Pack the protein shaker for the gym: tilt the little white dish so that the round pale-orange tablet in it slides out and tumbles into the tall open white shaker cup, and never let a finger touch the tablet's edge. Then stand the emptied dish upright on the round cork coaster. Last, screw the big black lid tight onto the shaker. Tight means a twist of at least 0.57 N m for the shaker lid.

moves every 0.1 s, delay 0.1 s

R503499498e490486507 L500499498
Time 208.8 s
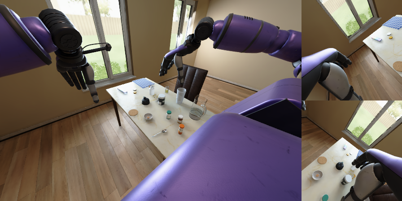C535 R537573433500600500438500578168t526481716i537682718m507683719r478684713l451681680e669520351 L410576382500600500563500422168t526519716i537318718m507317719r478316713l451319680e354525263

hold
Ri502500500m501500500r500482502l500496502
Ri503500500m502500500r501428489l503461511 L501499499
Ri504500500m503500500r503399448l510408492
Rm503500500r504420408l513398442
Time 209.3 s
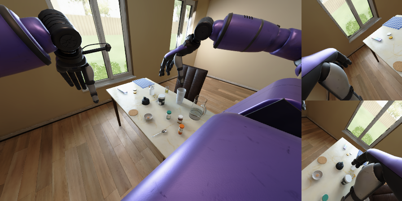C535 R537573433500600500437500578168t526482716i539682718m508683719r478649713l452666687e669518350 L410576382500600500563500422168t526519716i537318718m507317719r478316713l451319680e353525262

Rr504466429l508441422
Rr501495469l502487443
Rl500501481
Rt500501500i500498501m500499500r500501493l500502492
R500504497500501500500t500509502i500488501m500491500r500501493
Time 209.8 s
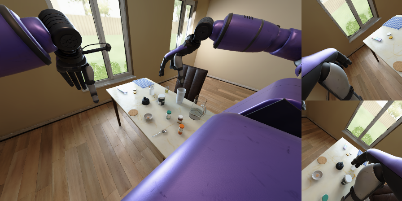C535 R537573433500600500438500578168t526481716i541682718m511683719r483569623l463567609e669518350 L410576382500600500563500422168t526519716i537318718m507317719r478316713l451319680e353525262

R497509496501502500500t500514502i500486501m500488500
R491519496501504499500t500513501i500489499m500488500l501500499
R486528495501505498500i500490499m500488500
R482533495502506498500i500488500m500488500
R480534494502506499500i500487500m500488500e466463518
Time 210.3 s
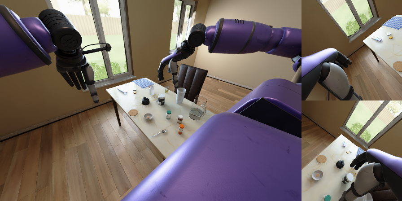C535 R532581432503600500442502582142t526497720i541664719m511667719r483570616l463568604e665513353 L410576382500600500563500422168t526519716i537318718m507317719r478316713l451319680e353525262

R481533494502506499500t500504498i500487500m500488500
R481533493503506499500t500510500i500495500m500488500
R480534494503506500500t500512500i500496500m500495500
R480534494502506501500t500512500m500496500
R480534494502506501500t500511500
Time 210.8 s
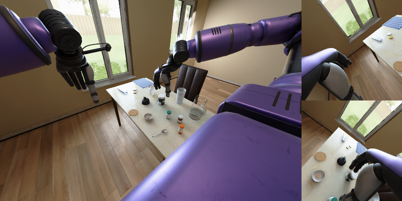C535 R522600430509600502453503588115t526507718i541648719m511648719r483570616l463568604e648496360 L410576382500600500563500422168t526519716i537318718m507317719r478316713l451319680e354525262

R480534494502506500500t500504500i500496500m500495499r500500499l500500499
R480534494502506500500t500501500i501500500m500499500r500501500l501500500
R479535495502506500500t500504500i500498500m500498500r500500499l500500499
R479536495502506500500t500502500i500502501m500501501r500500501l500500501
R478537494502506500500i500501500m500501500
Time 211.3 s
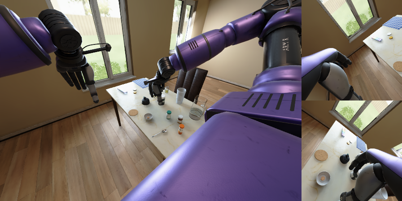C535 R511619428514599503465502594102t526517718i541645719m511645719r483570615l463568604e624488373 L410576382500600500563500422168t526519716i537318718m507317719r478316713l451319680e354525262

R477538494502506499500l501500500
R475540494502507499500
R474542494502507499500
R475542494502507499500
R481532495501505500500e448528521
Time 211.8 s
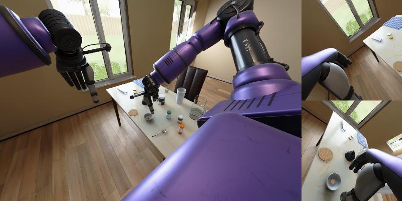C535 R498642425520598503480501598102t526518718i541646719m511646719r483570616l463568604e590489386 L410576382500600500563500422168t526519716i537318718m507317719r478316713l451319680e354525262

R488520497501503500500e474531519
R495508498e490524513
R499502499500500502500e497516508
Re498509504
hold
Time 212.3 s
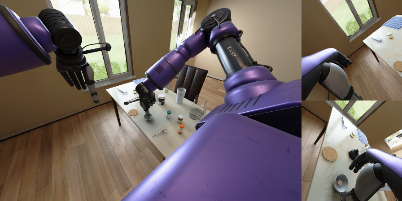C535 R493650424521598503485500599102t526518718i541646719m511646719r483570616l463568604e578498393 L410576382500600500563500422168t526519716i537318718m507317719r478316713l451319680e354525262

R501499500t500502500i500498500m500498500
R501502500t500503500r500500499l500500499e492511506
R501507499t500502500l500500501e494519510
R501515499t500503500i500498500m500498500l500500499e494528513
R501523499t500501500i500499500m500499500l501500500e489529513
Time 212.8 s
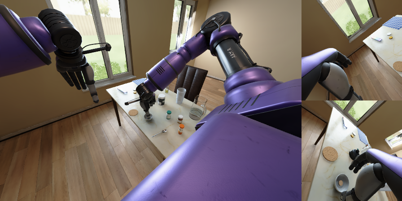C535 R492652424521598503484500599098t527520718i541644719m511644719r483570615l463568604e579501394 L410576382500600500563500422168t526519716i537318718m507317719r478316713l451319680e354525262

R501527499e486527512
R500525499t500499500l500500501e483523510
R501518499e484517507
R501511499
R500504499
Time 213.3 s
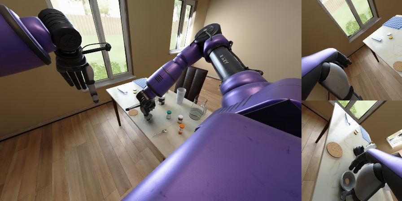C535 R493665424521598503485500599097t527520718i541643719m511643719r483570615l462568604e576511398 L410576381500600500563500422168t526519716i537318718m507317719r478316713l451319680e354525262

R501501499
hold
Rt500503500i500496500m500497500
R501499499t500512500i500488500m500488500
Ri500488500m500488500
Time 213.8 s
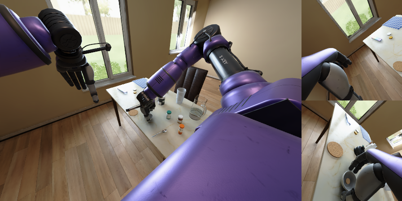C535 R492665424520598503484500599095t527521718i541642719m511643719r483570615l462568605e576512398 L410576382500600500563500422168t526519716i537318718m507317719r478316713l451319680e354525262

Rt500511500i500495500m500490500
Rt499497500i500496500m500501500
Rt500502499i500499500m500498499l501500499
Rt500507499i500498500m500496499r500501495l501501495
Rt501512499i500497500m500494499r500500495
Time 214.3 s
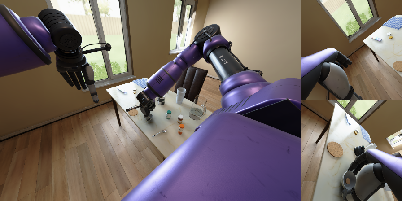C535 R493665424520598503484500599077t527528718i541631719m511633719r483570615l463569604e576511398 L410576381500600500563500422168t526519716i537318718m507317719r478316713l451319680e354525262

Rr500500495l501501496
Rt500512498i499494499m500492498r500501495l501501496
Rr500501495l501501496
Rr499501495l501501496
Rt500512499m500492499r499501495l500501496
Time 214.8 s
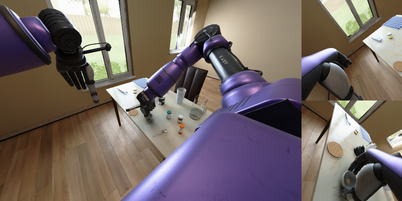C535 R493665424520598503484500599075t527530717i541630719m511633719r483571607l463571596e576511398 L410576381500600500563500422168t526519716i537318718m507317719r478316713l451319680e354525262

hold
Rr500501496l500501496
R501498499
R501498498r500502497l500501497
hold
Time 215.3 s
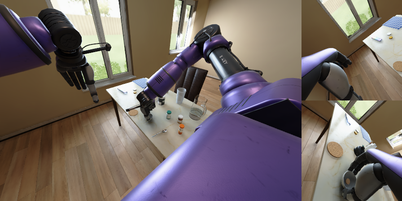C535 R493665424520598503484500599075t527530718i541630719m511632720r483572600l462572590e576511398 L410576381500600500563500422168t526519716i537318718m507317719r478316713l451319680e354525262

Rr499503499
hold
hold
R501488499
R503476501
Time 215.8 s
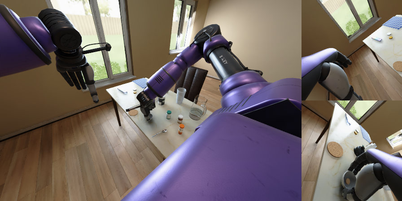C535 R493665424520598503484500599075t527530718i541630719m511632720r482575598l461573589e576511398 L410576381500600500563500422168t526519716i537318718m507317719r478316713l451319680e354525262

R513467509500500503500
R525466516499500506500
R534469522498500509500
R536471525498501509500
R536472525498501509500
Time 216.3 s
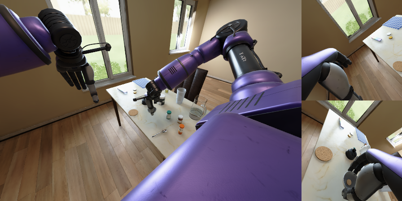C535 R500651430513599503484499599073t527531718i541629719m511631720r482575598l461573589e600507393 L410576381500600500563500422168t526519716i537318718m507317719r478316713l451319680e354525262

R536471526499501508500
R536472525500501508500
R535474524500502507500
R534476523500502506500
R533476523500502506500
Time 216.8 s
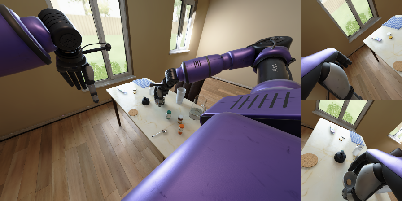C535 R518636444494600499484500599072t526531718i541629719m511631720r482575598l461573589e641521379 L410576381500600500563500422168t526519716i537318718m507317719r478316713l451319680e354525262

R533477521499502506500
R534478521499502505500e520537488
R533479520499501504500
R531480519499501505500
R532479521500501506500
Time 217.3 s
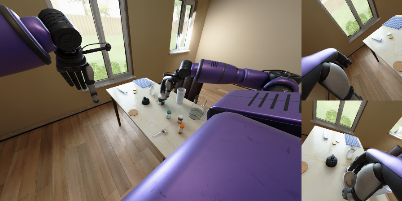C535 R531626454482598497484500599072t526531718i541629719m511631720r482575598l461573589e663555366 L410576382500600500563500422168t526519716i537318718m507317719r478316713l451319680e354525262

R535478522499501506500e503516494
R537478524499501506500e502507496
R539480527499501507500e502503497
R541485529499501508500
R544490531498501508500
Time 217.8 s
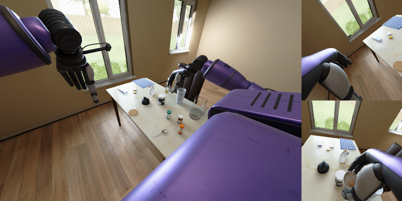C535 R550614469466594495484500599072t526531718i541629719m511631720r482575598l461573589e667582356 L410576382500600500563500422168t526519716i537318718m507317719r478316713l451319680e354525262

R544493531499501508500
R542495530500502508500
R537498525500502507500
R527498518500502504500e499488507
R516498510500503501500
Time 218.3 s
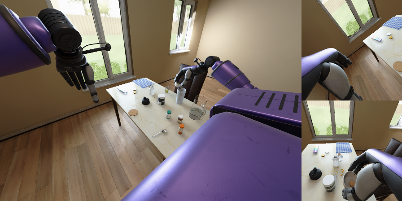C535 R570612484451587491483500599072t526531718i541629719m511631720r482575598l461573589e666591353 L410576381500600500563500422168t526519716i537318718m507317719r478316713l451319680e353525262

R506498503501503499500
hold
R499499498501501499500
hold
hold
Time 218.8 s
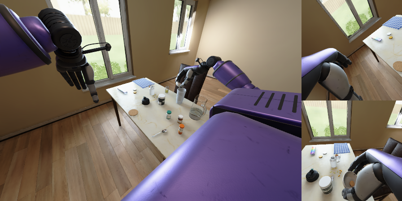C535 R573612487450586493485500599072t526531718i541629719m511631720r482575598l461573589e666591353 L410576382500600500563500422168t526519716i537318718m507317719r478316713l451319680e354525262

hold
hold
R499498497t502511499i500496500m500493498r500501499
hold
hold
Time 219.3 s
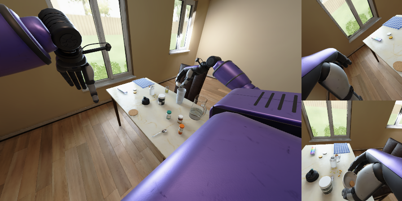C535 R573611486450587493485500599072t527531718i541629719m511631719r483575598l461573589e666591353 L410576382500600500563500422168t526519716i537318718m507317719r478316713l451319680e354525262

hold
R501500498500499503500
R503502499499499506500
R507506500498500511500
R509508501498500516500
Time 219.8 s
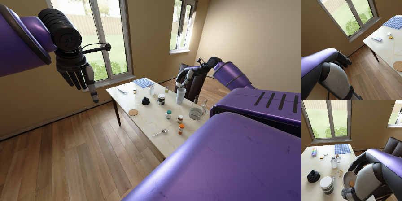C535 R573612486446584492485500599072t528531718i541629719m511631719r483575598l461573589e666593353 L410576382500600500563500422168t526519716i537318718m507317719r478316713l451319680e354525262

R510509501497500519500
R510506501497500519500t500511498
R509503500497500519500
R509501500497500518500
R508501500497501517500
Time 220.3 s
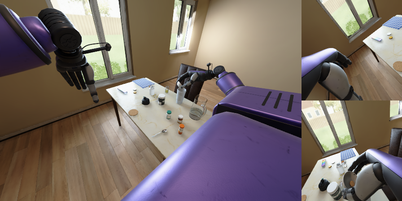C535 R577614487421560487484499599072t527531717i541629719m511631719r483575598l461573589e661609349 L410576382500600500563500422168t526519716i537318718m507317719r478316713l451319680e354525262

R508501500497501516500e484518504
R507502499497501516500e483517505
R508502500498500515500e482516506
R507502500498500515500
R507503500497500515500
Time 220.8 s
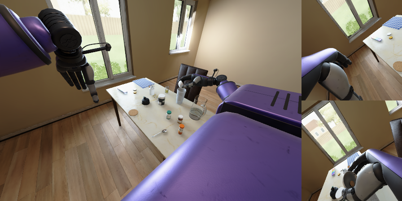C535 R580613488407534485484499599072t527531717i541628719m511631719r483575598l461573589e653621347 L410576382500600500563500422168t526519716i537318718m507317719r478316713l451319680e354525262

R506503500497500515500
R506503499497500515500
R505504499497501514500
R505503500498501513500
R504502499498500510500
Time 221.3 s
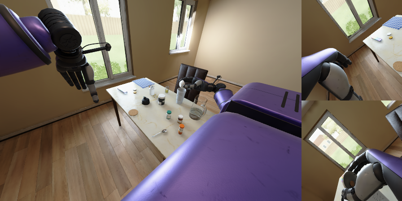C535 R583614488401507485485499599072t527531717i541628719m511631719r483575598l461573589e644631347 L410576382500600500563500422168t526519716i537318718m507317719r478316713l451319680e354525262

R502501499499500506500t499510499
R501500499499500503500
L501499498
R501498498500500499500
hold
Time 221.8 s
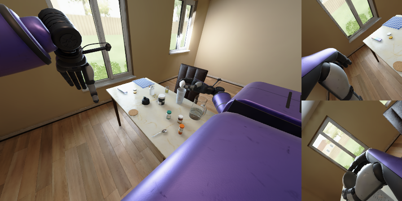C535 R583614488401498485485500599072t526531717i541628719m511631719r483575598l461573589e639635348 L410576381500600500563500422168t526519716i537318718m507317719r478316713l451319680e354525262

hold
R500499499
hold
hold
Rt501511499
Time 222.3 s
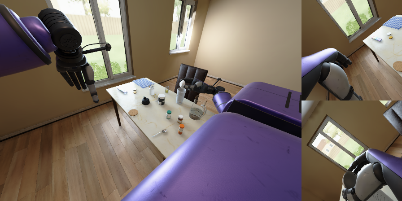C535 R583614488401499485485500599072t526531717i541628719m511631719r483575598l461573589e640634348 L410576381500600500563500422168t526519716i537318718m507317719r478316713l451319680e354525262

hold
R498494501501500498500
R494487504501500495500
R486476507502499490500
R477469509504499485500
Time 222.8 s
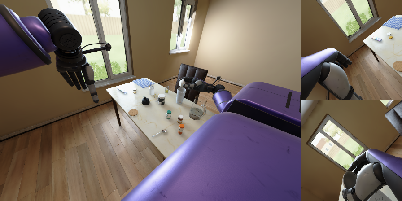C536 R581611490401503484484500599072t526531717i541628719m511631719r483575598l461573589e641633349 L410576381500600500563500422168t526519716i537318718m507317719r478316713l451319680e354525262

R466472507504499482500
R455482503504500481500e512471515
R448491499505501481500
R445494497505501481500
R444494496505501482500
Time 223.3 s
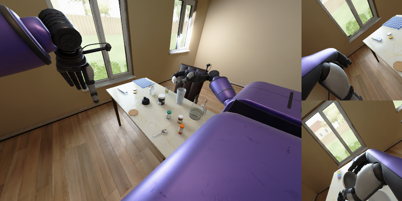C535 R560604493409537482480498598072t526531717i541628719m511631719r483575598l461573589e648618356 L410576381500600500563500422168t526519716i537318718m507317719r478316713l451319680e354525262

R443494496505501483500
R448495496505502484500
R455495496505502486500
R461495496505502488500
R465496497505502490500e492471521
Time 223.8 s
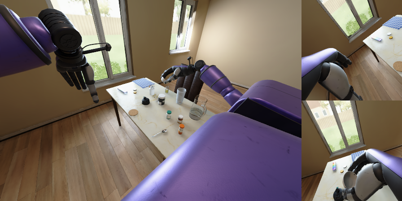C535 R533604492425564483477499597072t526531718i541628719m511631719r483575598l461573589e651600366 L410576381500600500563500422168t526519716i537318718m507317719r478316713l451319680e354525262

R469496497505502491500t502511499
R472496497505502492500e476498521
R470497497505501492500e462518523
R466498498504501491500e450527526
R462497497504500490500e445522528
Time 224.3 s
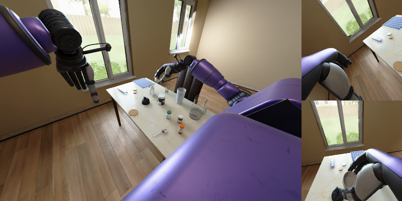C535 R516604491439578487477498597072t527531718i541628719m511631719r483575598l461573589e644591376 L410576381500600500563500422168t526519716i537318718m507317719r478316713l451319680e353525262

R460496496504500490500e446512528
R460495496505500489500
R459496496505499488500
R456498495505499488500
R453501492505499487500
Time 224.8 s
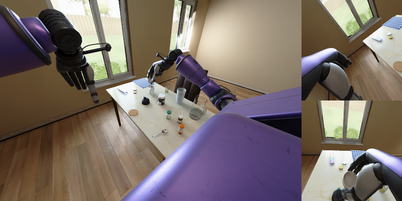C535 R499604491456589490476498597072t528531718i541628719m511631719r483575598l461573589e621594388 L410576381500600500563500422168t526519716i537318718m507317719r478316713l451319680e353525262

R452506487505499486500
R455511481505499486500
R460517476505499487500
R467524470504499489500
R472528466503498490500
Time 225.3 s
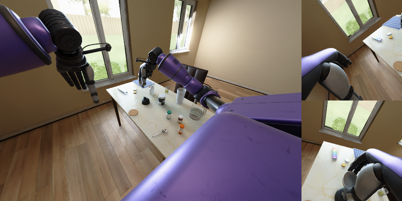C535 R477609484481598497475499597072t528531718i541628719m511631719r483575598l461573589e596593397 L410576381500600500563500422168t526519716i537318718m507317719r478316713l451319680e354525262

R476533463502498491500
R478535461502498491500t499511499
R479536460501498491500e473514498
R480535461500498491500e470512499
R480535461500499490500e466513498
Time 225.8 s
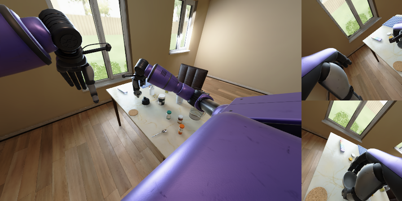C536 R464629464500600503473497596072t527531718i541628719m511631719r483575598l461573589e586600396 L410576381500600500563500422168t526519716i537318718m507317719r478316713l451319680e354525262

R480536461500499490500
R480534463500498491500
R482530467500498492500
R487522475500499494500
R493513484499499496500
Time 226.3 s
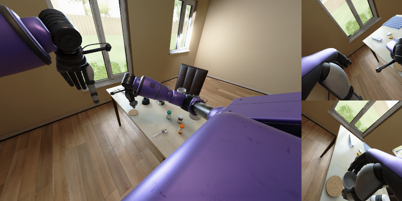C535 R455647445516598506471498596072t527531718i541628719m511631719r483575598l461573589e573607394 L410576381500600500563500422168t526519716i537318718m507317719r478316713l451319680e354525262

R498504493
hold
R501498500499500500500
hold
hold
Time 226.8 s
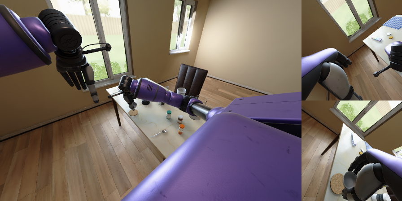C535 R454649443519598506471500596072t527531718i541628719m511631719r483575598l461573589e569609393 L410576381500600500563500422168t526519716i537318718m507317719r478316713l451319680e354525262

hold
hold
R501499500
hold
R502499500
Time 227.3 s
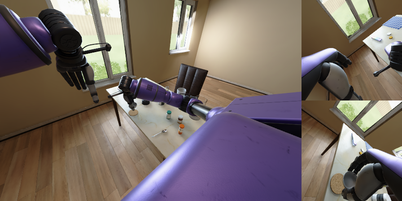C535 R455649443519598506471500596072t527531718i541628719m511631719r483575598l461573589e569608393 L410576381500600500563500422168t526519716i537318718m507317719r478316713l451319680e354525262

hold
hold
R500504499
R500510499
R500521499
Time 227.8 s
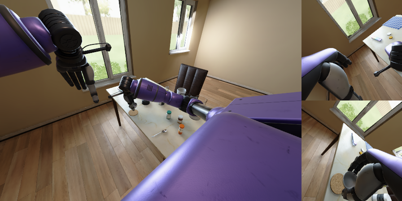C535 R455650443519598506471500596072t527531718i541628719m511631719r483575598l461573589e570609393 L410576381500600500563500422168t526519716i537318718m507317719r478316713l451319680e354525262

R500527500e497510495
R500527499
R500520499
R500512498
R500506499t500508499i500497499m500495499
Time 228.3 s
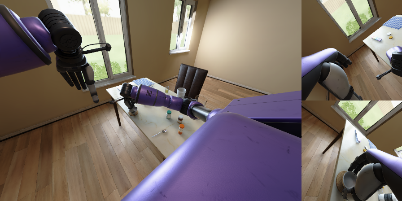C536 R454662443520598505471501596072t527531718i541628719m511631719r483575598l461573589e571613391 L410576381500600500563500422168t526519716i537318718m507317719r478316713l451319680e354525262

Rt500503500i500499500m500498500
Rt500499500i500501500m500501500l500500501
Rt500498500i500502500m500502500l500500501
R501499499t500497500i500504500m500503500l501500500
Rt500496500i500505500m500504500l501500500
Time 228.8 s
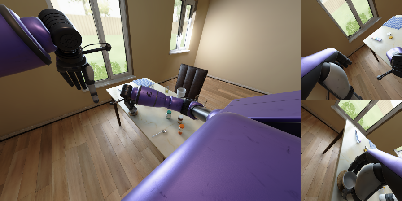C535 R454664443519598506471500596077t527529718i542630719m511633720r483575598l461573589e571614391 L410576381500600500563500422168t526519716i537318718m507317719r478316713l451319680e354525262

Rt500491500i500511500m500510500r500496505l501497506
Rt500495500m500507500r500494507l501498505
Rr500499508l501497509
Ri500501500r500499507l501499506
Rl501500505
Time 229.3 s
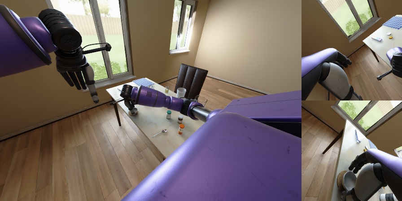C535 R454664443519598506471500596094t527522718i542641719m511642720r483571607l462569597e572614391 L410576381500600500563500422168t526519716i537318718m507317719r478316713l451319680e354525262

Rr500500504l501500503
Rr500500504l501500503
Rr500500504l501500503
Rr500500504l501499502
R500497499t500496500i500504500m500504500
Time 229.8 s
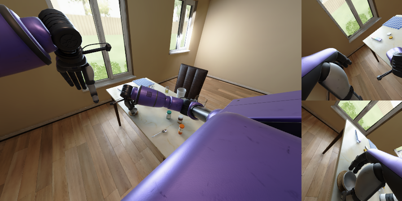C535 R454664443519598506471500596094t527522718i542641719m511642720r483570613l463569603e572614391 L410576381500600500563500422168t526519716i537318718m507317719r478316713l451319680e354525262

R501489499t500492500i500509500m500508500l500499501
R502480500500501501500
R505472506500504501500i500504500
R510471513500509502500
R515474521500514503500e488490505
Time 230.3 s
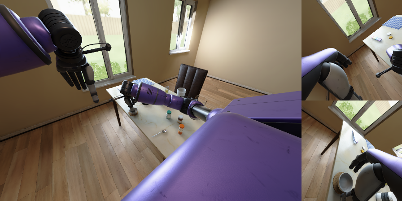C535 R455656445518598506475499597109t526514718i542650719m511650720r483571616l463568604e571612392 L410576381500600500563500422168t526519716i537318718m507317719r478316713l451319680e354525262

R519480525500517503500e489491505
R522483528501518503500
R522485529501517503500
R522487529501517502500
R522490530501518502500
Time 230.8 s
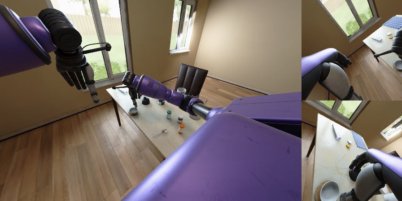C535 R465646459511599501506498600110t527514718i542650719m511650720r483571616l463568604e571608394 L410576381500600500563500422168t526519716i537318718m507317719r478316713l451319680e354525262

R522492530502518503500
R523493530502518503500e487493502
R523492530503518503500e486491503
R523492529503518502500
R522498527502517502500
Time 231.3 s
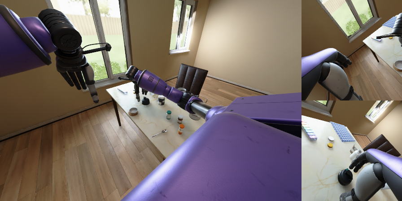C535 R477642476505600499539499592110t527514718i542650719m511650720r483571616l463568604e568605395 L410576381500600500563500422168t526519716i537318718m507317719r478316713l451319680e354525262

R520503526502517503500
R515509520503514502500
R510512512503511501500
R505509504503506500500
hold
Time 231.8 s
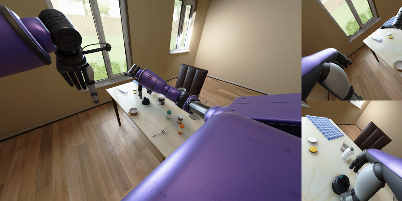C535 R485646487500600499562501579110t527514718i542650719m511650720r483571616l463568605e564604395 L410576381500600500563500422168t526519716i537318718m507317719r478316713l451319680e354525262

hold
R500499499
R500501499t500501500m500499500
R501504499t500504500i500498500m500498500r500500498l501501498
R501508499t499500500i499500500m500500499r499500500l501500500
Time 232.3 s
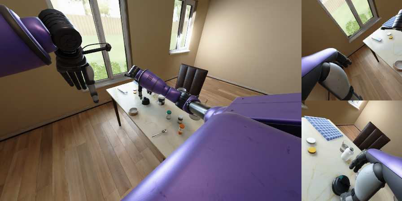C536 R484647487500600500562500579109t527515718i542650719m511649720r483571616l463568604e564605395 L410576381500600500563500422168t526519716i537318718m507317719r478316713l451319680e354525262

R501517500t499500500i500499500m500500499
R500526500t500499500r500500501l500500501
R500533500500500500500e490510495
R501533500e490509495
R502528500m500500501e490509495
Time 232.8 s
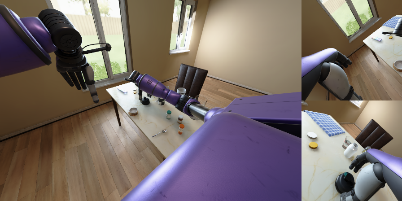C536 R485659487501600500562500579108t526515718i542649719m511649719r483570616l463568604e564609393 L410576381500600500563500422168t526519716i537318718m507317719r478316713l451319680e354525262

R501521499e489508495
R500513499e489505497
R500507499
R501503499
hold
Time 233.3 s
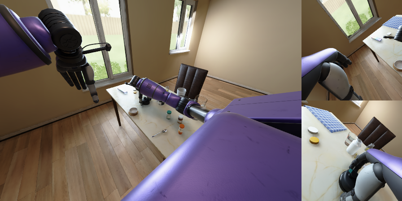C535 R485668488501600500562499579108t526515718i542649719m511649719r483570616l463568604e565612391 L410576381500600500563500422168t526519716i537318718m507317719r478316713l451319680e354525262

Rt500507500i500492500m500491500
Rt500511500i500488500m500488500
Rt500511500i500488500m500488500
Rt500511500i500489500m500489500
Rt500498500i500495500m500500499
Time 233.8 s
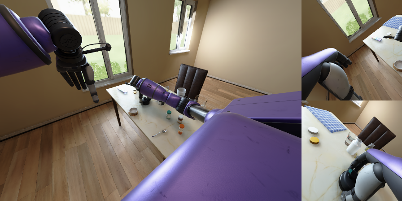C535 R484668488500600500562500579090t526521718i542636720m511638720r483570616l463568604e565612391 L410576381500600500563500422168t526519716i537318718m507317719r478316713l451319680e354525262

Rt500507499i499498499m500497499r500500498l501500498
Rt501518498i499494499m500493498r500500495l501501495
Rt502526497i499490499m500489498r500500495
Ri499489499m500489498r500500495l501501496
Rt502526497i499486498m499486497r500501495l501501496
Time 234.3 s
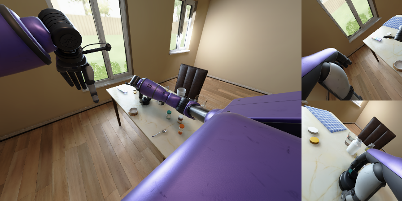C535 R485668488500600500562500579087t526523717i542635719m511637719r483570611l463569600e565613391 L410576381500600500563500422168t526519716i537318718m507317719r478316713l451319680e354525262

Rr500501495l501501496
Rr500501495l500501496
Rr499501495l500501496
R501493499500499499500t501527497r499501495l500501496
R501480499500497499500r499501496l500501496
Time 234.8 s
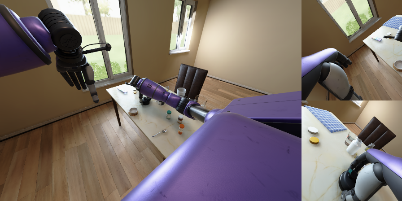C535 R485668488500600500562500579086t526523718i542634719m511636719r483571603l462572593e565613391 L410576381500600500563500422168t526519716i537318718m507317719r478316713l451319680e354525262

R504464503501492499500r500502497l500501497
R510452509501486499500
R516447516501483498500r499503498l500501499e516474512
R518446519501482498500e518472512
R518447518500481498500e518474510
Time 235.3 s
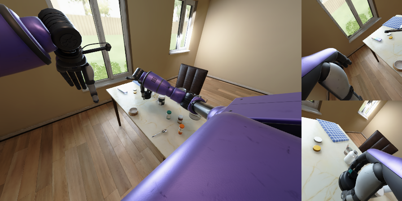C535 R488650491503600503546496589086t526523718i542634719m510636719r483574599l461573589e573605395 L410576381500600500563500422168t526519716i537318718m507317719r478316713l451319680e354525262

R518447516501481499500e518476508
R521451513502482499500e522479505
R525458508502481499500
R530468502501481499500
R534476496501482500500
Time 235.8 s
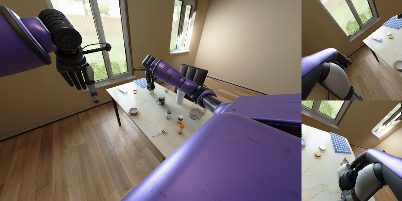C535 R500623500508599507508493599086t526523718i542634719m510636719r482575598l461574589e590592398 L410576381500600500563500422168t526519716i537318718m507317719r478316713l451319680e354525262

R538483490502482500500
R541488486501482499500
R543491484500481499500
R544493484500481499500
R544493484500482499500e549480480
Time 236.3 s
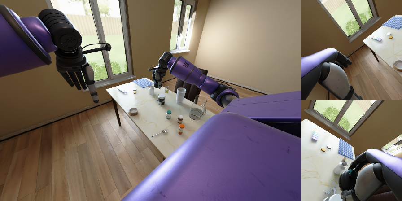C535 R520616494508599513471490595086t526523718i542634719m510636719r482575598l461574589e621586391 L410576381500600500563500422168t526519716i537318718m507317719r478316713l451319680e354525262

R544492484499482499500
R544491484499482499500
R545491484499482499500
R546493484499482499500
R546493486499483499500
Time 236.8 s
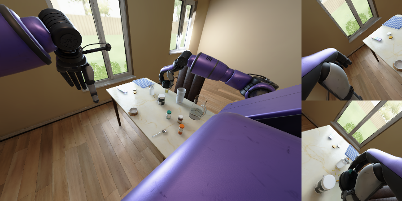C536 R541613486507598519439490578086t526523718i542634719m510636719r482575598l461574589e653567375 L410576381500600500563500422168t526519716i537318718m507317719r478316713l451319680e354525262

R546496488499483498500
R546499491500482498500
R546503494500482499500
R545506497499483499500
R543508499499484498500
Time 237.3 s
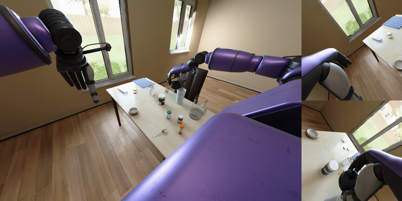C535 R561612482505597523417491555086t526523718i542634719m510636719r482575598l461574589e669537357 L410576382500600500563500422168t526519716i537318718m507317719r478316713l451319680e354525262

R541510500499484497500
R536509500499485497500
R525506499499489498500
R514504498498494498500
R505502498
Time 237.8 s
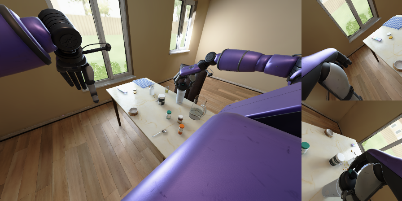C535 R581616483499597526404492528086t526523718i542634719m510636719r482575598l461574589e672534352 L410576381500600500563500422168t526519716i537318718m507317719r478316713l451319680e353525262

hold
hold
hold
hold
hold
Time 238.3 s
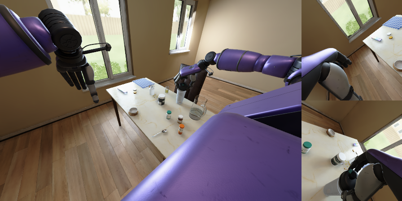C535 R581617483501597524404494527086t526523718i542634719m510636719r482575598l461574589e672535353 L410576381500600500563500422168t526519716i537318718m507317719r478316713l451319680e354525262

R501499497
hold
R501499498
hold
hold
R500505499
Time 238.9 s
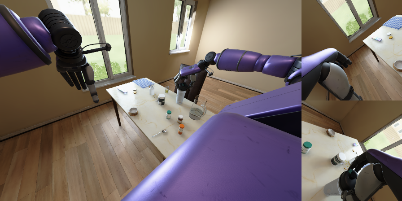C535 R581617482501597524404494527086t526523718i542634719m510636719r482575598l461574589e672535353 L410576382500600500563500422168t526519716i537318718m507317719r478316713l451319680e354525262

R499510500
R500514502
R501512503
R501507504
R501501505
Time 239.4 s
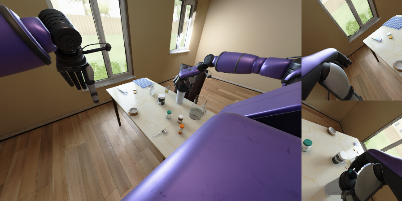C536 R581623484501597524404495527086t526523718i542634719m510636719r482575598l461574589e671537354 L410576381500600500563500422168t526519716i537318718m507317719r478316713l451319680e354525262

R501499506
R501499506
R501500506498500500500
R501501505495500500500
R502502505492500500500
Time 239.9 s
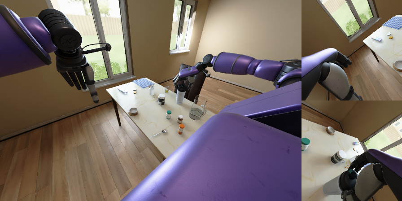C535 R581623488501598521404495527086t526523718i542634719m510636719r482575598l461574589e669542358 L410576382500600500563500422168t526519716i537318718m507317719r478316713l451319680e354525262

R502504504490500500500
R502504503490500500500
R501504502490501500500
R500503500493501500500i498487499m501487498
R500503499495500499500
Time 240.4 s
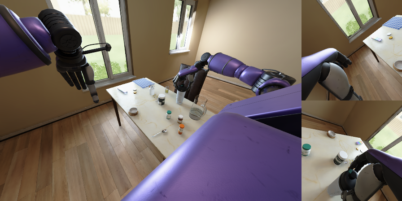C535 R581625489499600503404498528086t526523718i542634719m511636719r482575598l461574589e660558369 L410576381500600500563500422168t526519716i537318718m507317719r478316713l451319680e353525262

R501505497
R501505496
R501505496
hold
hold
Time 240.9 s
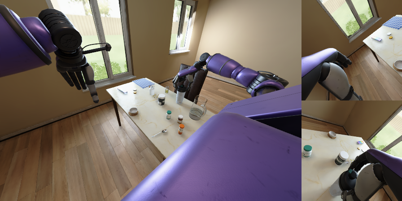C535 R581626489500600501404500528086t526523718i542634720m511636719r482575598l461574589e657562372 L410576382500600500563500422168t526519716i537318718m507317719r478316713l451319680e354525263

hold
R502511497 L504501499502500498500t500496501i500504501m500504500r500504500l500503502
R502517498500501500500 L508503499504500495500t500489501i500512501m500512500r500512500l500509505
R502517498499508500500 L514509500507500491500t500488501i500514501m500512500r500512500
R502517498499515499500 L518512502509500488500t500487500i500511500m500512500r500512500l501508504
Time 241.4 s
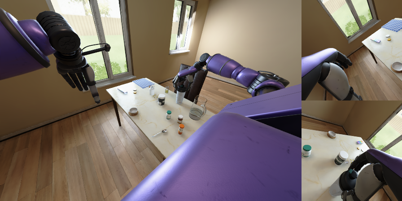C535 R581627490499600501405499530086t525523717i542634720m511636719r482575598l461574589e658561372 L412577382505600504563500422157t527510718i537328720m507326719r478325713l451326684e352528262

R502517498500522500500 L518513502508501488500t500488500i500511500m500512500r500512500l501509504
R502517497500526500500 L515509501507500490500t499494500i500503500m500503500r500506500l500506503
R503516496500527500500 L514507501506500491500t500493501i500503500m500502500r500506500l500506503
R503517496500526500500 L513508502506500492500t500497500i500503500m500505500r500504500l500503501e490524493
R503517496501525500500e502496498 L512509502505500492500m500505500l500502501
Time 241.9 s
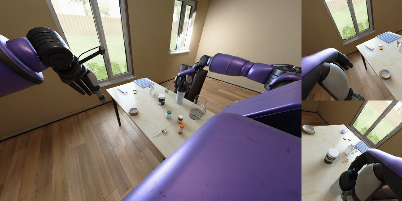C535 R581627490500600500427500568086t524523717i542634719m511636719r482575598l461574589e666548363 L421583384523596519562501422131t527495718i537339720m507337719r478339713l452338689e344541258

R503516496500524500500 L512508501505500492500t500501500i500499500m500501500
R502517496500523500500 L513510501505500492500t500491500i500504500m500502500
R502517496499523500500 L512507502506500492500t499500500i500499500m500501500
R502516495499525499500 L512508501506501492500t500495500i500502500m500503500
R502517496499526499500 L513509501506501492500t500504500i500500499m500501500e492528491
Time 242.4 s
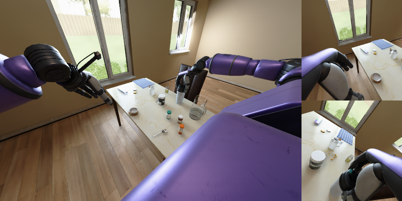C535 R581627490499600501465499594086t524523717i542634719m511636719r482575598l461574589e669540358 L428587385536589529562500422123t526491718i537342720m507342719r478341713l452339689e340552254

R501517496499526499500 L513511502506500491500i500501500
R501517496498527499500 L514511502506500491500
R501516496498532499500 L517512502507500490500
R501516497498537499500 L518514501508500488500
R500516497498538498500 L519516502509500487500
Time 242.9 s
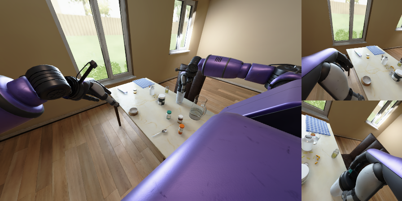C535 R581626490498600502522498598086t524523717i542634720m511637719r482575598l461574589e666548363 L436591386550578539562500421125t526493718i537343720m507343719r478341713l452339689e337566250

R499516497497538498500e443577547 L519515502509500487500
R499516497496537498500e437569545 L519514502508501488500
R498516496496526498500e444553536 L514510501506500491500
R497516496496515498500e457537525 L508507501504500495500
R498516496497509498500 L506504500503500497500
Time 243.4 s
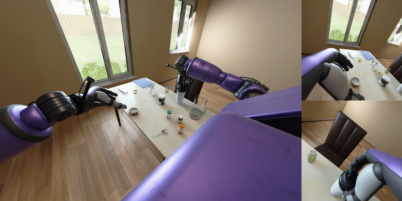C535 R582627490499600503574499567086t524523717i542634720m512637719r482575598l461574589e648573378 L445597387563561548561500421125t526493718i537343720m507343719r478341713l452339689e338588244

R499516497497508499500 L506504500501500497500
R499516497497509499500 L505504501501500497500
R499515497497509500500 L505503501502500497500
R498515496498509500500 L505504501502500497500
R498516497498509500500e474511514 L506504501502500497500e502511496
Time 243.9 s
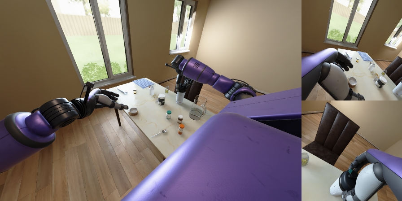C535 R582627490500600502585499553086t525523717i542634720m512637719r482575598l461574589e639579384 L448598388566555550561499421125t526493718i537343720m507343719r478341713l452339689e339594242

R498516497498509500500e476502514 L505503501502500497500e502510497
R498515498498509501500e479492514 L505504500502500497500e502512496
R499510498498507501500e483487513 L506505501502500497500
R499502497e486486511 L508505502503500496500
R499499497t501513499i499493499m500493499e489490508 L508505501503500496500
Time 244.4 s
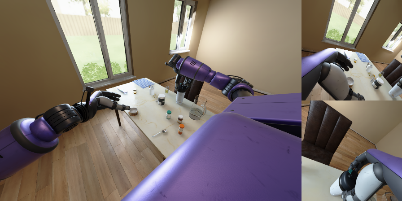C535 R582627490501600501592498539086t525523717i542634720m512637719r482575598l461574589e635574388 L450600388569550552561500421125t526493718i537343720m507343719r478341713l452339689e340600240

R500499498t499500500i501500500m500499500l500500501e489497507
Rt500499500i500502500m500501500l500500501
Rt500498500i500503500m500503500l501500500 L501499499
R501499499500500501500t500497500i499504500m500504500l501500500
Rt500493500i499511500m500508500r500499503l501499503
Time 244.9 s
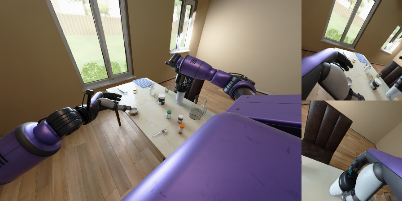C536 R581626489501600500592500539092t525520718i542637720m512639719r482575598l461574589e635570387 L452600388571546554561500421125t526493718i537343720m507343719r478341713l452339689e341604238

Rt501496500i500509500r500499506l502495505
Rt501499500i500505500r501498506l501498505
Rt501502500r501497510l501498509
Rl501499507
R500502499500496500500r500499508l501499507
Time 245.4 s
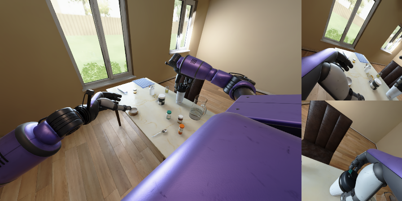C535 R581626489500600500592500539103t526517718i542646720m512646719r483571609l462569599e635570387 L452601388571546554561499421125t526493718i537343720m507343719r478341713l452339689e341604239

R500505499500489500500l501500503
R502506498500477500500l501500502
R503503498500463501500r500500501
R502499498501454502500
R502497498501452502500
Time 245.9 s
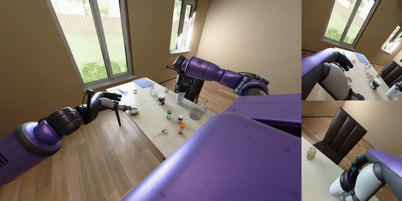C536 R581629489502600499574499567103t526517718i542646720m512647719r483571615l463569604e646566380 L452601388571546553561499420125t526493718i537343720m507343719r478341713l452339689e341604238

R502497498501455503500
R502497498501460504500
R502497498502465504500
R502497498502468504500
R502497499502471503500
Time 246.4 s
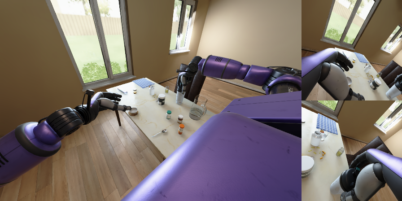C535 R581629488503600498495502600103t526517718i542646720m512647719r483571615l463569604e665551363 L452601389571546553561499420125t526493718i537343720m507343719r478341713l452339689e341604238

R503497500502474503500
R503498500502476503500
R503498499502476502500
R502499499501476502500
R502499499500476502500
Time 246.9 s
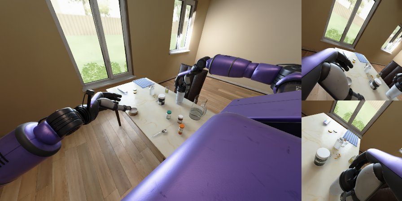C535 R581628488501600500446501584103t526517718i542646720m512647719r483571615l463569604e669547359 L452601388570546554561499421125t526493718i537343720m507343719r478341713l452339689e341605239

R501500500500476501500
R501500500500476501500l500500501
R501499499500474501500
R501499499500472501500
R501499499499472500500e463528538
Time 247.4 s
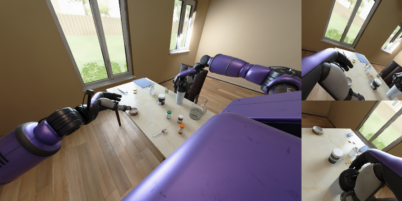C535 R581628489500600501412499548103t526517718i542646720m512647719r483571615l462569604e665552364 L451601388570547554561499421125t526493718i537343720m507343719r478341713l452339689e341604239

R500501498499482499500
R500499499499491499500
hold
R501499499t500504500i500497500m499496500
Rt500512500i500489500m499488500
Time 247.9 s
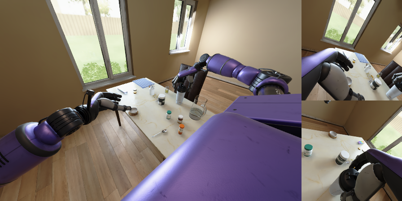C535 R581628489499600500404499527103t526517718i542646720m512647719r483571615l462569605e658558371 L452601389570546554561499421125t526493718i537343720m507343719r478341713l452339689e341605238

Rt500512500i500488500m500488500
Rt500498500i500489500m500490500
Rt501507500i499499500m500498499r500500499l501500498
Rt502520498i499497499m500496498r500500495l501501495
Rt502531497i499494499m500494498
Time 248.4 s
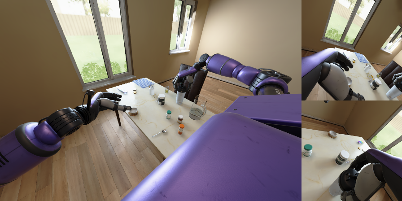C535 R581628489500600500404500528090t526521718i541638720m511637720r483571614l463569603e658558371 L452601389571546554561499421125t526493718i537343720m507343719r478341713l452339689e341605238

Rt501525497i499490499m500490498r499500495l501501496
Rt501526496i499485498m500485497r499500495l501501496
Rt501525497r500501495l501501496
Rr500501495l500501496
Rm500486497r500501495l500501496
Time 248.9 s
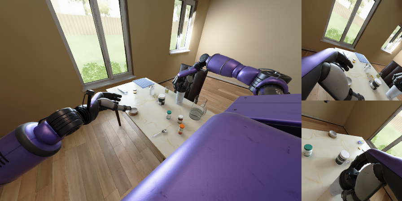C535 R581628489500600500404500528087t526525718i542639719m511638719r483571606l463571596e658558371 L452601389571547554561499421125t526493718i537343720m507343719r478341713l452339689e341605238

hold
Ri498487498r499501496l500501496 L501499498
L502498497
Ri499487499r500502497l500501497
hold
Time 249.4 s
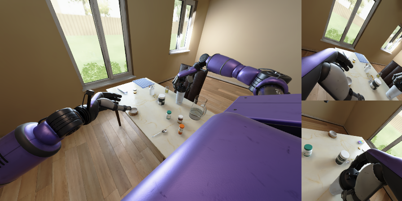C535 R581628489500600500404500528087t526524718i542638719m511638719r482572600l462573590e658558371 L452601388571546554561499421125t526493718i537343720m507343719r478341713l452339689e341605238

Rr500503499
hold
R501494499 Lt500494500i500506500m500508500r500508500l500505502
R501484499 Lt500490500i500510500m500511500r500512500l500509502
R495476493 Lt500501500i500499500m499500500r500505500l500505501
R484474483 Lt500495500i500501500m500501500r500504500l500505500
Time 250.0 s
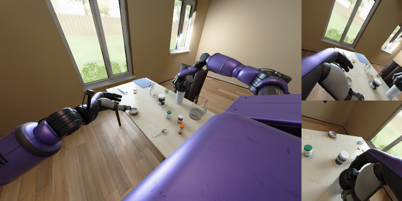C536 R581626489500600500404500528087t526525718i542638719m511638719r483575598l461573589e658557371 L452601388571547553561499421112t526488718i537349720m507350719r478349713l452345691e341605238

R473477473 Lt500500499i500502500m500503500l500502500
R467480467 Lt500497500i500503500l500502500
R465483465 Lt500497500i500503500m500503500
R465484464t502527496m499487497r499501499 Li500503500
R464483464 L504501501501500499500i500503500
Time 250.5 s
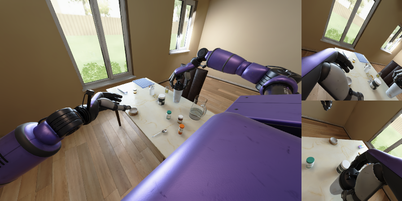C535 R567615475501600501404501528087t526525718i542638719m511638719r483575598l461573589e662553366 L452601388571546553561499420107t526485718i536351720m507353719r478353713l452349691e341605238

R464483464 L511503504502500497500t500493500i500503500m500503500
R464483465 L522507509504500495500t500499500i500501500m500501500
R464483465 L534511515507499491500t500501500m500499500e533541507
R464484465 L545514519509499488500e545552507
R464484465 L548516521510499487500m500499500e556559505
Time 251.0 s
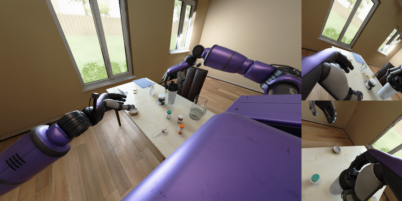C535 R548607457501600501404501528087t526525718i542638719m511638719r482575598l461573589e665551364 L460603393574538555560499420101t527481718i536354720m507355719r478353713l452349691e349614241

R464483465 L548516521510498487500e564560502
R464483464 L547516521510498487500e570559499
R464483464 L547515521509498487500e577556498
R464484464 L545515521508497488500e575545500
R464484466 L542511520506496490500e561525507
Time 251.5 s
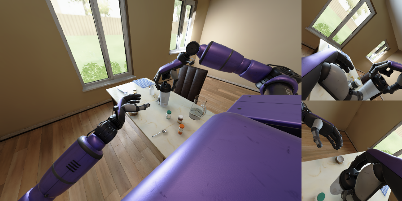C535 R530600440501600501404501528087t526525718i542638719m511638719r482575598l461573589e661553368 L483609404581514557557500418102t526482718i536354720m507354719r478353713l452349691e379640243

R466484467 L538506519503497494500e542506516
R471487472 L533502519501497497500e527491524
R481490480 L530500519e516481529
R490494488 L530499519t500493500i500507500m500508500r500508500l500507500e512475531
R497497495 L530499519t500488500i500511500m500512500r500512500l500511500e510471533
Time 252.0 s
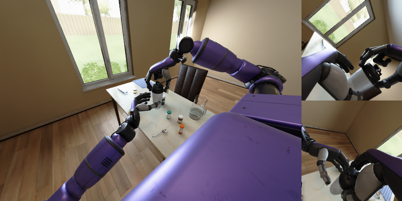C535 R512592423501600501404501528087t526525718i542638719m511638719r482575598l461573589e653556375 L504612417581498559559501419102t526482718i536354720m507354719r478353713l452349691e399643251

L529499520t500489500i500512500m500512500r500512500l500511500e510469533
L528499520t500490500i500513500m500512500r500512500l500511500e516474529
L528498519t500491500i500513500m500512500r500512500l500511500e521477525
L528498517t500491500i500514500m500512500r500512500l500511500e520475525
L523498515t500490500i500514500m500512500r500512500l500511500e518478521
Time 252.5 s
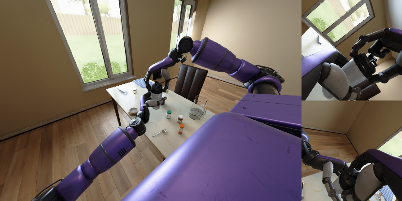C536 R511592422500600500404500528087t526525718i542638719m511638719r482575598l461573589e653556376 L519612428581498559559500419066t527466718i536374720m507373719r478373713l452368691e408632264

L515500510t500490500i500514500m500512500r500512500l500512500e515486514
L508499505t499489500i500513500m500513500r500512500l500512500e509492508
L504498500t500488500i500507500m500511500r500511500l500512500e504494505
Lt500493500i500501500m500506500r500505500l500506500e501496503
Lt500498499i500506498m500500499r500507500l500508500
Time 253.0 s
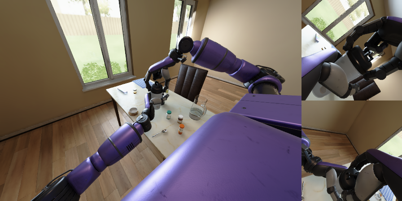C535 R511592422500600500404500528087t526525718i542638720m511638719r482575598l461573589e653556376 L526612434580499559559500420031t526450718i536393720m507394720r478393713l452388691e415627270

Lt501490496i500512496m500500498l500501500
R500498499 Lt502481494i500516495m500503498l501502499
Lt501480494l501503499
R500498499500507501500 Lt500486497i499509498m500503499l500502499
R500498499500520501500 L502499499l500501500
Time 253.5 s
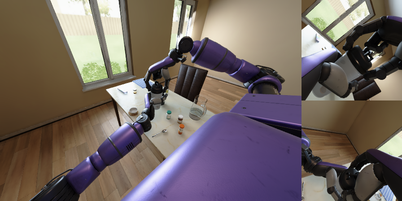C535 R511592422500600500404500528087t526524718i542638720m511638719r482575598l461573589e653556376 L526612434580499559559499420013t528439714i537401717m507398717r478399713l452394691e414626270

R501498499501530500500 Lt500490498l500501500
R500498499501534500500 Lm500501500
R500498499501535500500 L501499498500499501500
R500498499501534499500
R499498499501535499500t504527497i498488499m500488498
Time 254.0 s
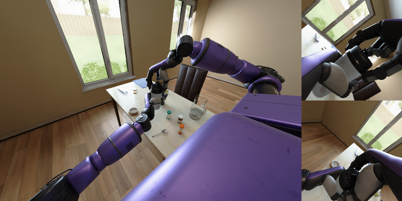C535 R511592422499600499431500572087t525524718i542638720m511638719r482575598l461573589e652556376 L526612434581500559559499419013t527439714i536400718m507400717r478400713l452395691e414626271

R499497500501538498500
R499498500500540498500 L502498499
R498498500500530497500t502527496i499488498m500487497
R498498500500517496500
R499497499500510496500e465502518
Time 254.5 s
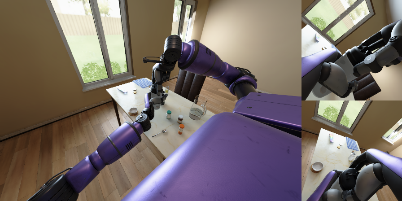C536 R511592422497600500491500600087t525524718i542637720m511637719r482575598l461573589e632562390 L526612434581500559559499419013t527439714i536400718m507400717r478400713l452395691e414625271

R500497499500509498500e472495513
R499497499500509499500t505528497e480485510
R499498499500509499500e483476508
R500497500500510499500e486471507
R500497499500510499500e485472507
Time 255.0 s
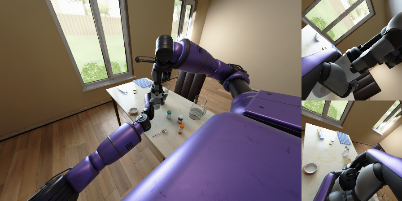C536 R511593422500600500510500599087t523524718i542637719m511637719r482575598l461573589e624556394 L526613434581500559559499419013t527439714i536400718m507400717r478400713l452395691e414626271

R500498499500510500500e484474506 Le505503501
R500497500500510500500e484474505
R500497499500510500500t506528497e482474505
R500496499500512500500e481468504
R500498499500513500500e478466503
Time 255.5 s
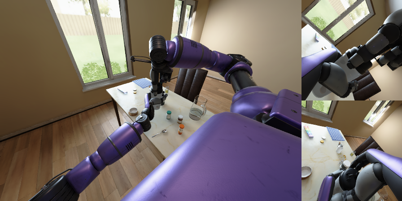C535 R511593422500600500529500596087t524524718i542637719m511637719r482575598l461573589e621542395 L526613434581500559559499419013t527439714i536400718m507400717r478400713l452395691e414626270

R500498500500514500500e476467503 Lt500490498l501502500
R500496500500514499500e474469504
R500496499500515499500e472470504
R500497500500517499500e470469503
R500498501500518499500e468469502
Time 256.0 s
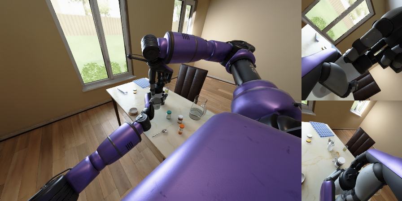C535 R511592422500600500553500585087t525524718i542637719m511637719r482575598l461573589e614525395 L526612434581500559559499419014t527439715i536400718m507400717r478400713l452396691e414626271

R500497500500518499500e467469501
R500496499500518499500e467473501
R500496500500519500500t508527497e466474500
R500498500500519500500e466477500
R500497500500520499500t511527497i498489499e466481501
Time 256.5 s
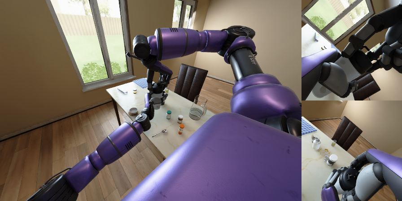C535 R511592422500600500577500564087t521524717i542637719m511638719r482575598l461573589e604510393 L527612434582500558558499418014t527439715i536400718m507400717r478400713l452396691e413625271

R501497499500519499500e467486502
R500497500500514499500t513527497i497488499
R500497500500510500500e476495503 Lt499490498l500502500
R502499499500499501500 L501499498500500500500
Rt514527497
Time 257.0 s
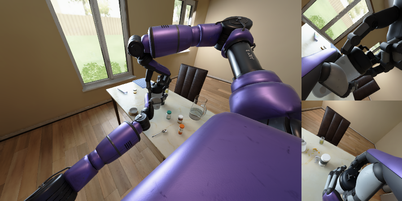C535 R511592422501600500590499544087t521524717i542637719m512638719r482575598l461573589e597503392 L527612434582500557557499418014t527439715i536400718m507400717r478400713l452396691e412625271

hold
R501498499 Lt499490498l501503499
hold
Lt499493499i500506498l500501500
L501498499t500498500i500502500l500499500
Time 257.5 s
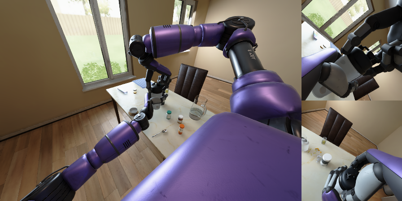C535 R511592421500600500588500548087t527524718i542637720m511637719r482575598l461573589e599503392 L527612433584500555555498416014t527440715i536400718m507400717r478400713l452398690e411623272

Lt500501500i500499500m500499500r500499500l500498501
Lt500501500i500498500m500497500r500497500l500497500
Rt506528496 Lt500502499i500498499m500496500r500496500l500496500
Lt500503500i500496500m500494501r500494500l500496500
Lt499517502i500482501m500483502r500482500l499480500
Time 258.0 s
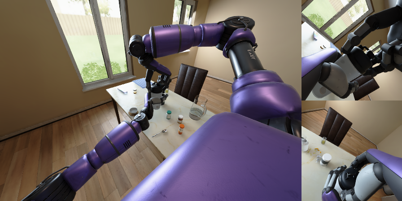C535 R511592422500600500588500547087t529524718i541638720m511637719r482575598l461573589e599503392 L527612433583500555555499417020t527443715i536396718m507398717r478397713l452395691e411624272

Rt501527497 Lt499519503m500484502r500482500l499481500
Lt500511502i500483500m500489501l500487500
Lt500501500i500495500m500496500r500496500l501496500
Rt499527496 Li500501500
Lm500499500
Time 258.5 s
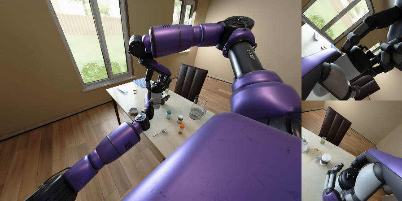C535 R511592422500600500589500546087t530524718i541638720m511637719r482575598l461573589e598503392 L527612433582500557557499418058t526460718i536374719m507379719r478377713l451374691e413625271

Lt500505500i500496500m500493500r500494500l500494500
L500499498t500514500i500486500m500485500r500485500l500487500
L499499497t500521500i500479500m500481500r500479500l500479500
L497499497t500525500i500476500m500479500r500476500l501481501
Rt499527497m500488498 L495498496t500521500i500480500m500480500r500480500l501485499
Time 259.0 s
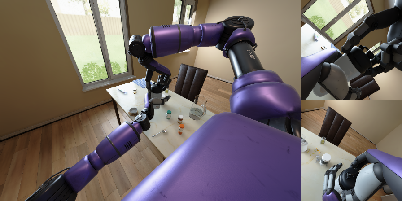C535 R511592422500600500589500546087t528524718i541638720m511637719r482575598l461573589e598503392 L527612433582500557557499418085t526473717i536362719m507363719r478361713l452358691e412625271

L495498495l501494499
L494499495l499494498
L492499494
L490499493e488499497
L490498492e487499497
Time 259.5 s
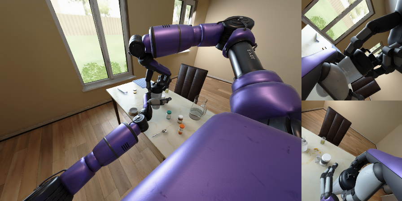C535 R511592422500600500589500546087t526524718i541638720m511637719r482575598l461573589e598503392 L523612431582500557557499418125t526494717i536342719m507343719r478342713l452340690e408626269

L490498492e487501496
L489499491e486502495
L487499491e486502494
L485499489e484502493
L484499487e481502491
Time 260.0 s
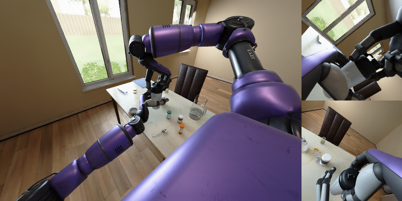C536 R511592422500600500589500546087t526524718i541638720m511637719r482575598l461573589e599503392 L518612427582500557557499418126t526494717i536342719m507343719r478342713l451339689e400626267

L480499486e478503490
R502499500 L477498485e475503487
R506501503501499499500e490498501 L473498482e472503485
R513503510e496494499 L471498479e469502482
R523507519500499500500t500527496i499487498e507502499 L474497474e471507478
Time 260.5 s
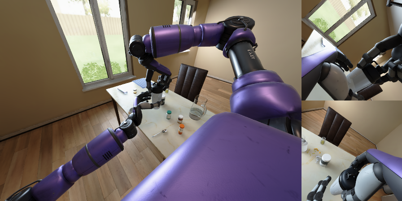C536 R512593423500600500589500546087t526524718i541638720m511637719r482575598l461573589e599502391 L505612419582501558558499418126t526494717i536342719m507343719r478341713l451339689e388628260

R532510527500499500500e517513501 L477496470e479518471
R538513533500498500500e521519502 L480496468e486525467
R539514534501498500500e522519501 L479495468e490529464
R539513534502498500500e520522501 L479494468e488524465
R540513534e519525502 L479495467e482515468
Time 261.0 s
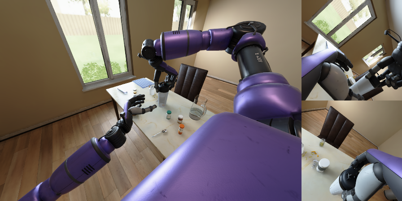C536 R527599437500600498587501550087t525524718i542638719m511638719r482575598l461573589e614508389 L491611404582502558558498418126t526494717i536342719m507343719r478341713l451339689e375636245

R540514535503499500500e516522501 L479495468e478507470
R540514535503498499500e514518500 L481497471e478503474
R540513534503498499500e511514499 L489497482
R540513534503499499500
R540514536503499500500
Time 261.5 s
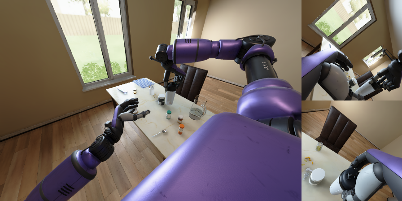C535 R548607456500600498584501554087t525524718i542638719m511638719r482575598l461573588e630520387 L481609389581501558558499419126t526494717i536342719m507343719r478341713l451339689e366640232

R540514535503499499500e507522502
R540513534503498499500e507525502
R539513534
R540514535504499500500
R538515533504498500500e502518502
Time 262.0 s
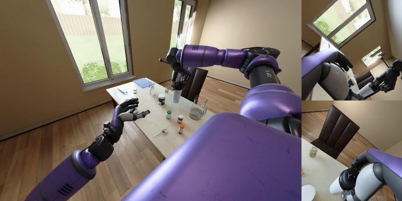C535 R568615476500600497582502557087t525524718i542638719m511638719r482575598l461573589e639533384 L481609389582500557557499418126t526494717i536342719m507343719r478341713l451339689e366640232

R531516526e498515504
R522520517504500499500e493507506
R511519509
R504517501
R501511498503500499500e488505509
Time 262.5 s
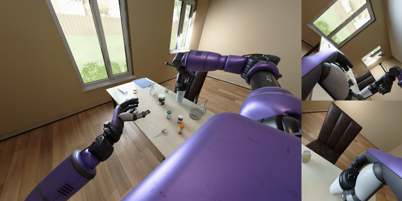C536 R582625488500600498581501559087t525524718i542638719m511638719r482575598l461573589e643540382 L481609389582500557557499418126t526494717i536342719m507343719r478341713l451339689e366640231

R500506498e488505509
R500502499
hold
hold
hold
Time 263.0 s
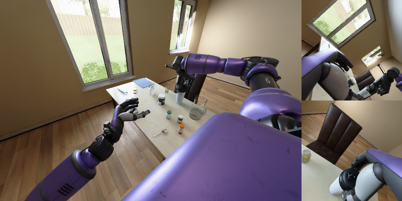C535 R582629489501600500581499559087t525524718i542638719m511638719r482575598l461573589e644543382 L481609389582500557557499418126t526494717i536342719m507343719r478341713l451339689e366640232

Rt502519498i499491499m500491498
Rt500505500i500498500m500497500
Rt500499500i500501500m500501500l500500501
Rt500498500i500502500m500502500l500500501
Rt500497500i500503500m500503500l501500500
Rt500496500i500504500m500505500r500499501l501500500
Rt501495500i500506500m500506500r500500505l501499503
Rt501497500r500499507l502496509
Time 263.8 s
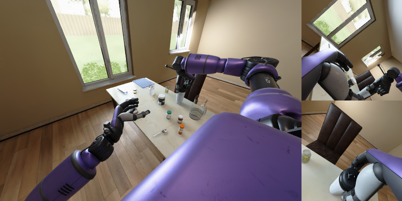C535 R582629488501600500581499559098t525519718i542643719m511643720r482575598l461573589e644543382 L481609389582500557557499418126t526494717i536342719m507343719r478341713l451339689e366640231

Rt501499500r500496512l501498506
Rr501497509l501498508
R501497499t501496500i500505500m500505500r500500503l501499507
R501493499t500489500i500511500m500511500r500500504l502498505
R501487499t500490500m500510500l501500503
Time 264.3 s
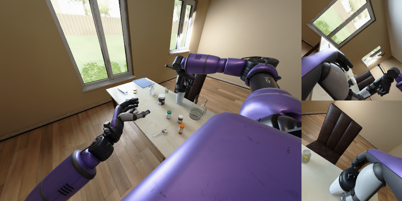C535 R582629488501600500581499559109t526515718i542650719m511649720r483572611l462569602e644543382 L481609389582500557557499418126t526494717i536342719m507343719r478341713l451339689e366640231

R500476499l501500502
R500467499r500499502l500500501
R501460499
R505460497e487485507
R516465495
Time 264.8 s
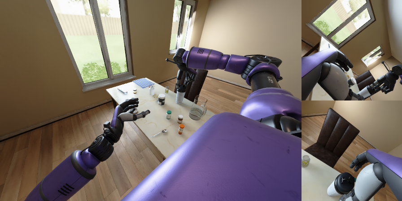C535 R582614489500600501581499559125t526506718i542657719m511657719r483570615l462568604e645541381 L481609389582500557557499418126t526494717i536342719m507343719r478341713l451339689e366640231

R529470493
R540476490
R545479488
R544481489
R539483490
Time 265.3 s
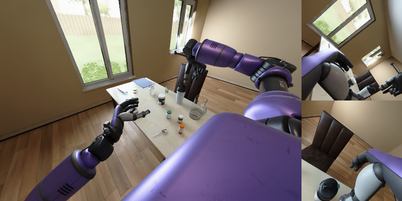C535 R599599484500600501581499559125t526506718i542657719m511657719r483570615l462568604e655544374 L481609389582500557557499418126t526494717i536342719m507343719r478341713l451339689e366640232

R529488492
R518493495
R508496498
R503498499
hold
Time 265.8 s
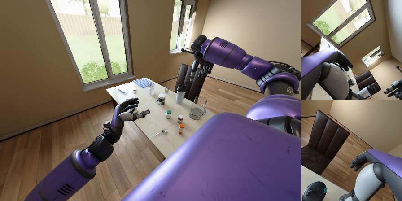C535 R609595482500600501581500559125t526506718i542657719m511657719r483570615l462568604e661549368 L481609389582500557557499418126t526494717i536342719m507343719r478341713l451339689e366640232

hold
hold
hold
hold
hold
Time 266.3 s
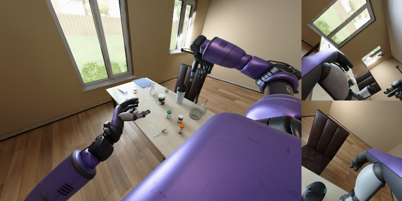C535 R610595482501600500581499559125t526506718i542657719m511657719r483570615l462568604e661549368 L481609389582500557557499418126t526494717i536342719m507343719r478341713l451339689e366640232

hold
hold
hold
hold
hold
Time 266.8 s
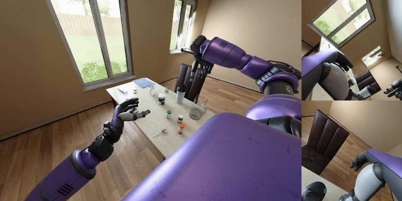C535 R610595482501600500581499559125t526506718i542657719m511657719r483570615l462568604e661549368 L481609389582500557557499418126t526494717i536342719m507343719r478341713l451339689e366640232

done
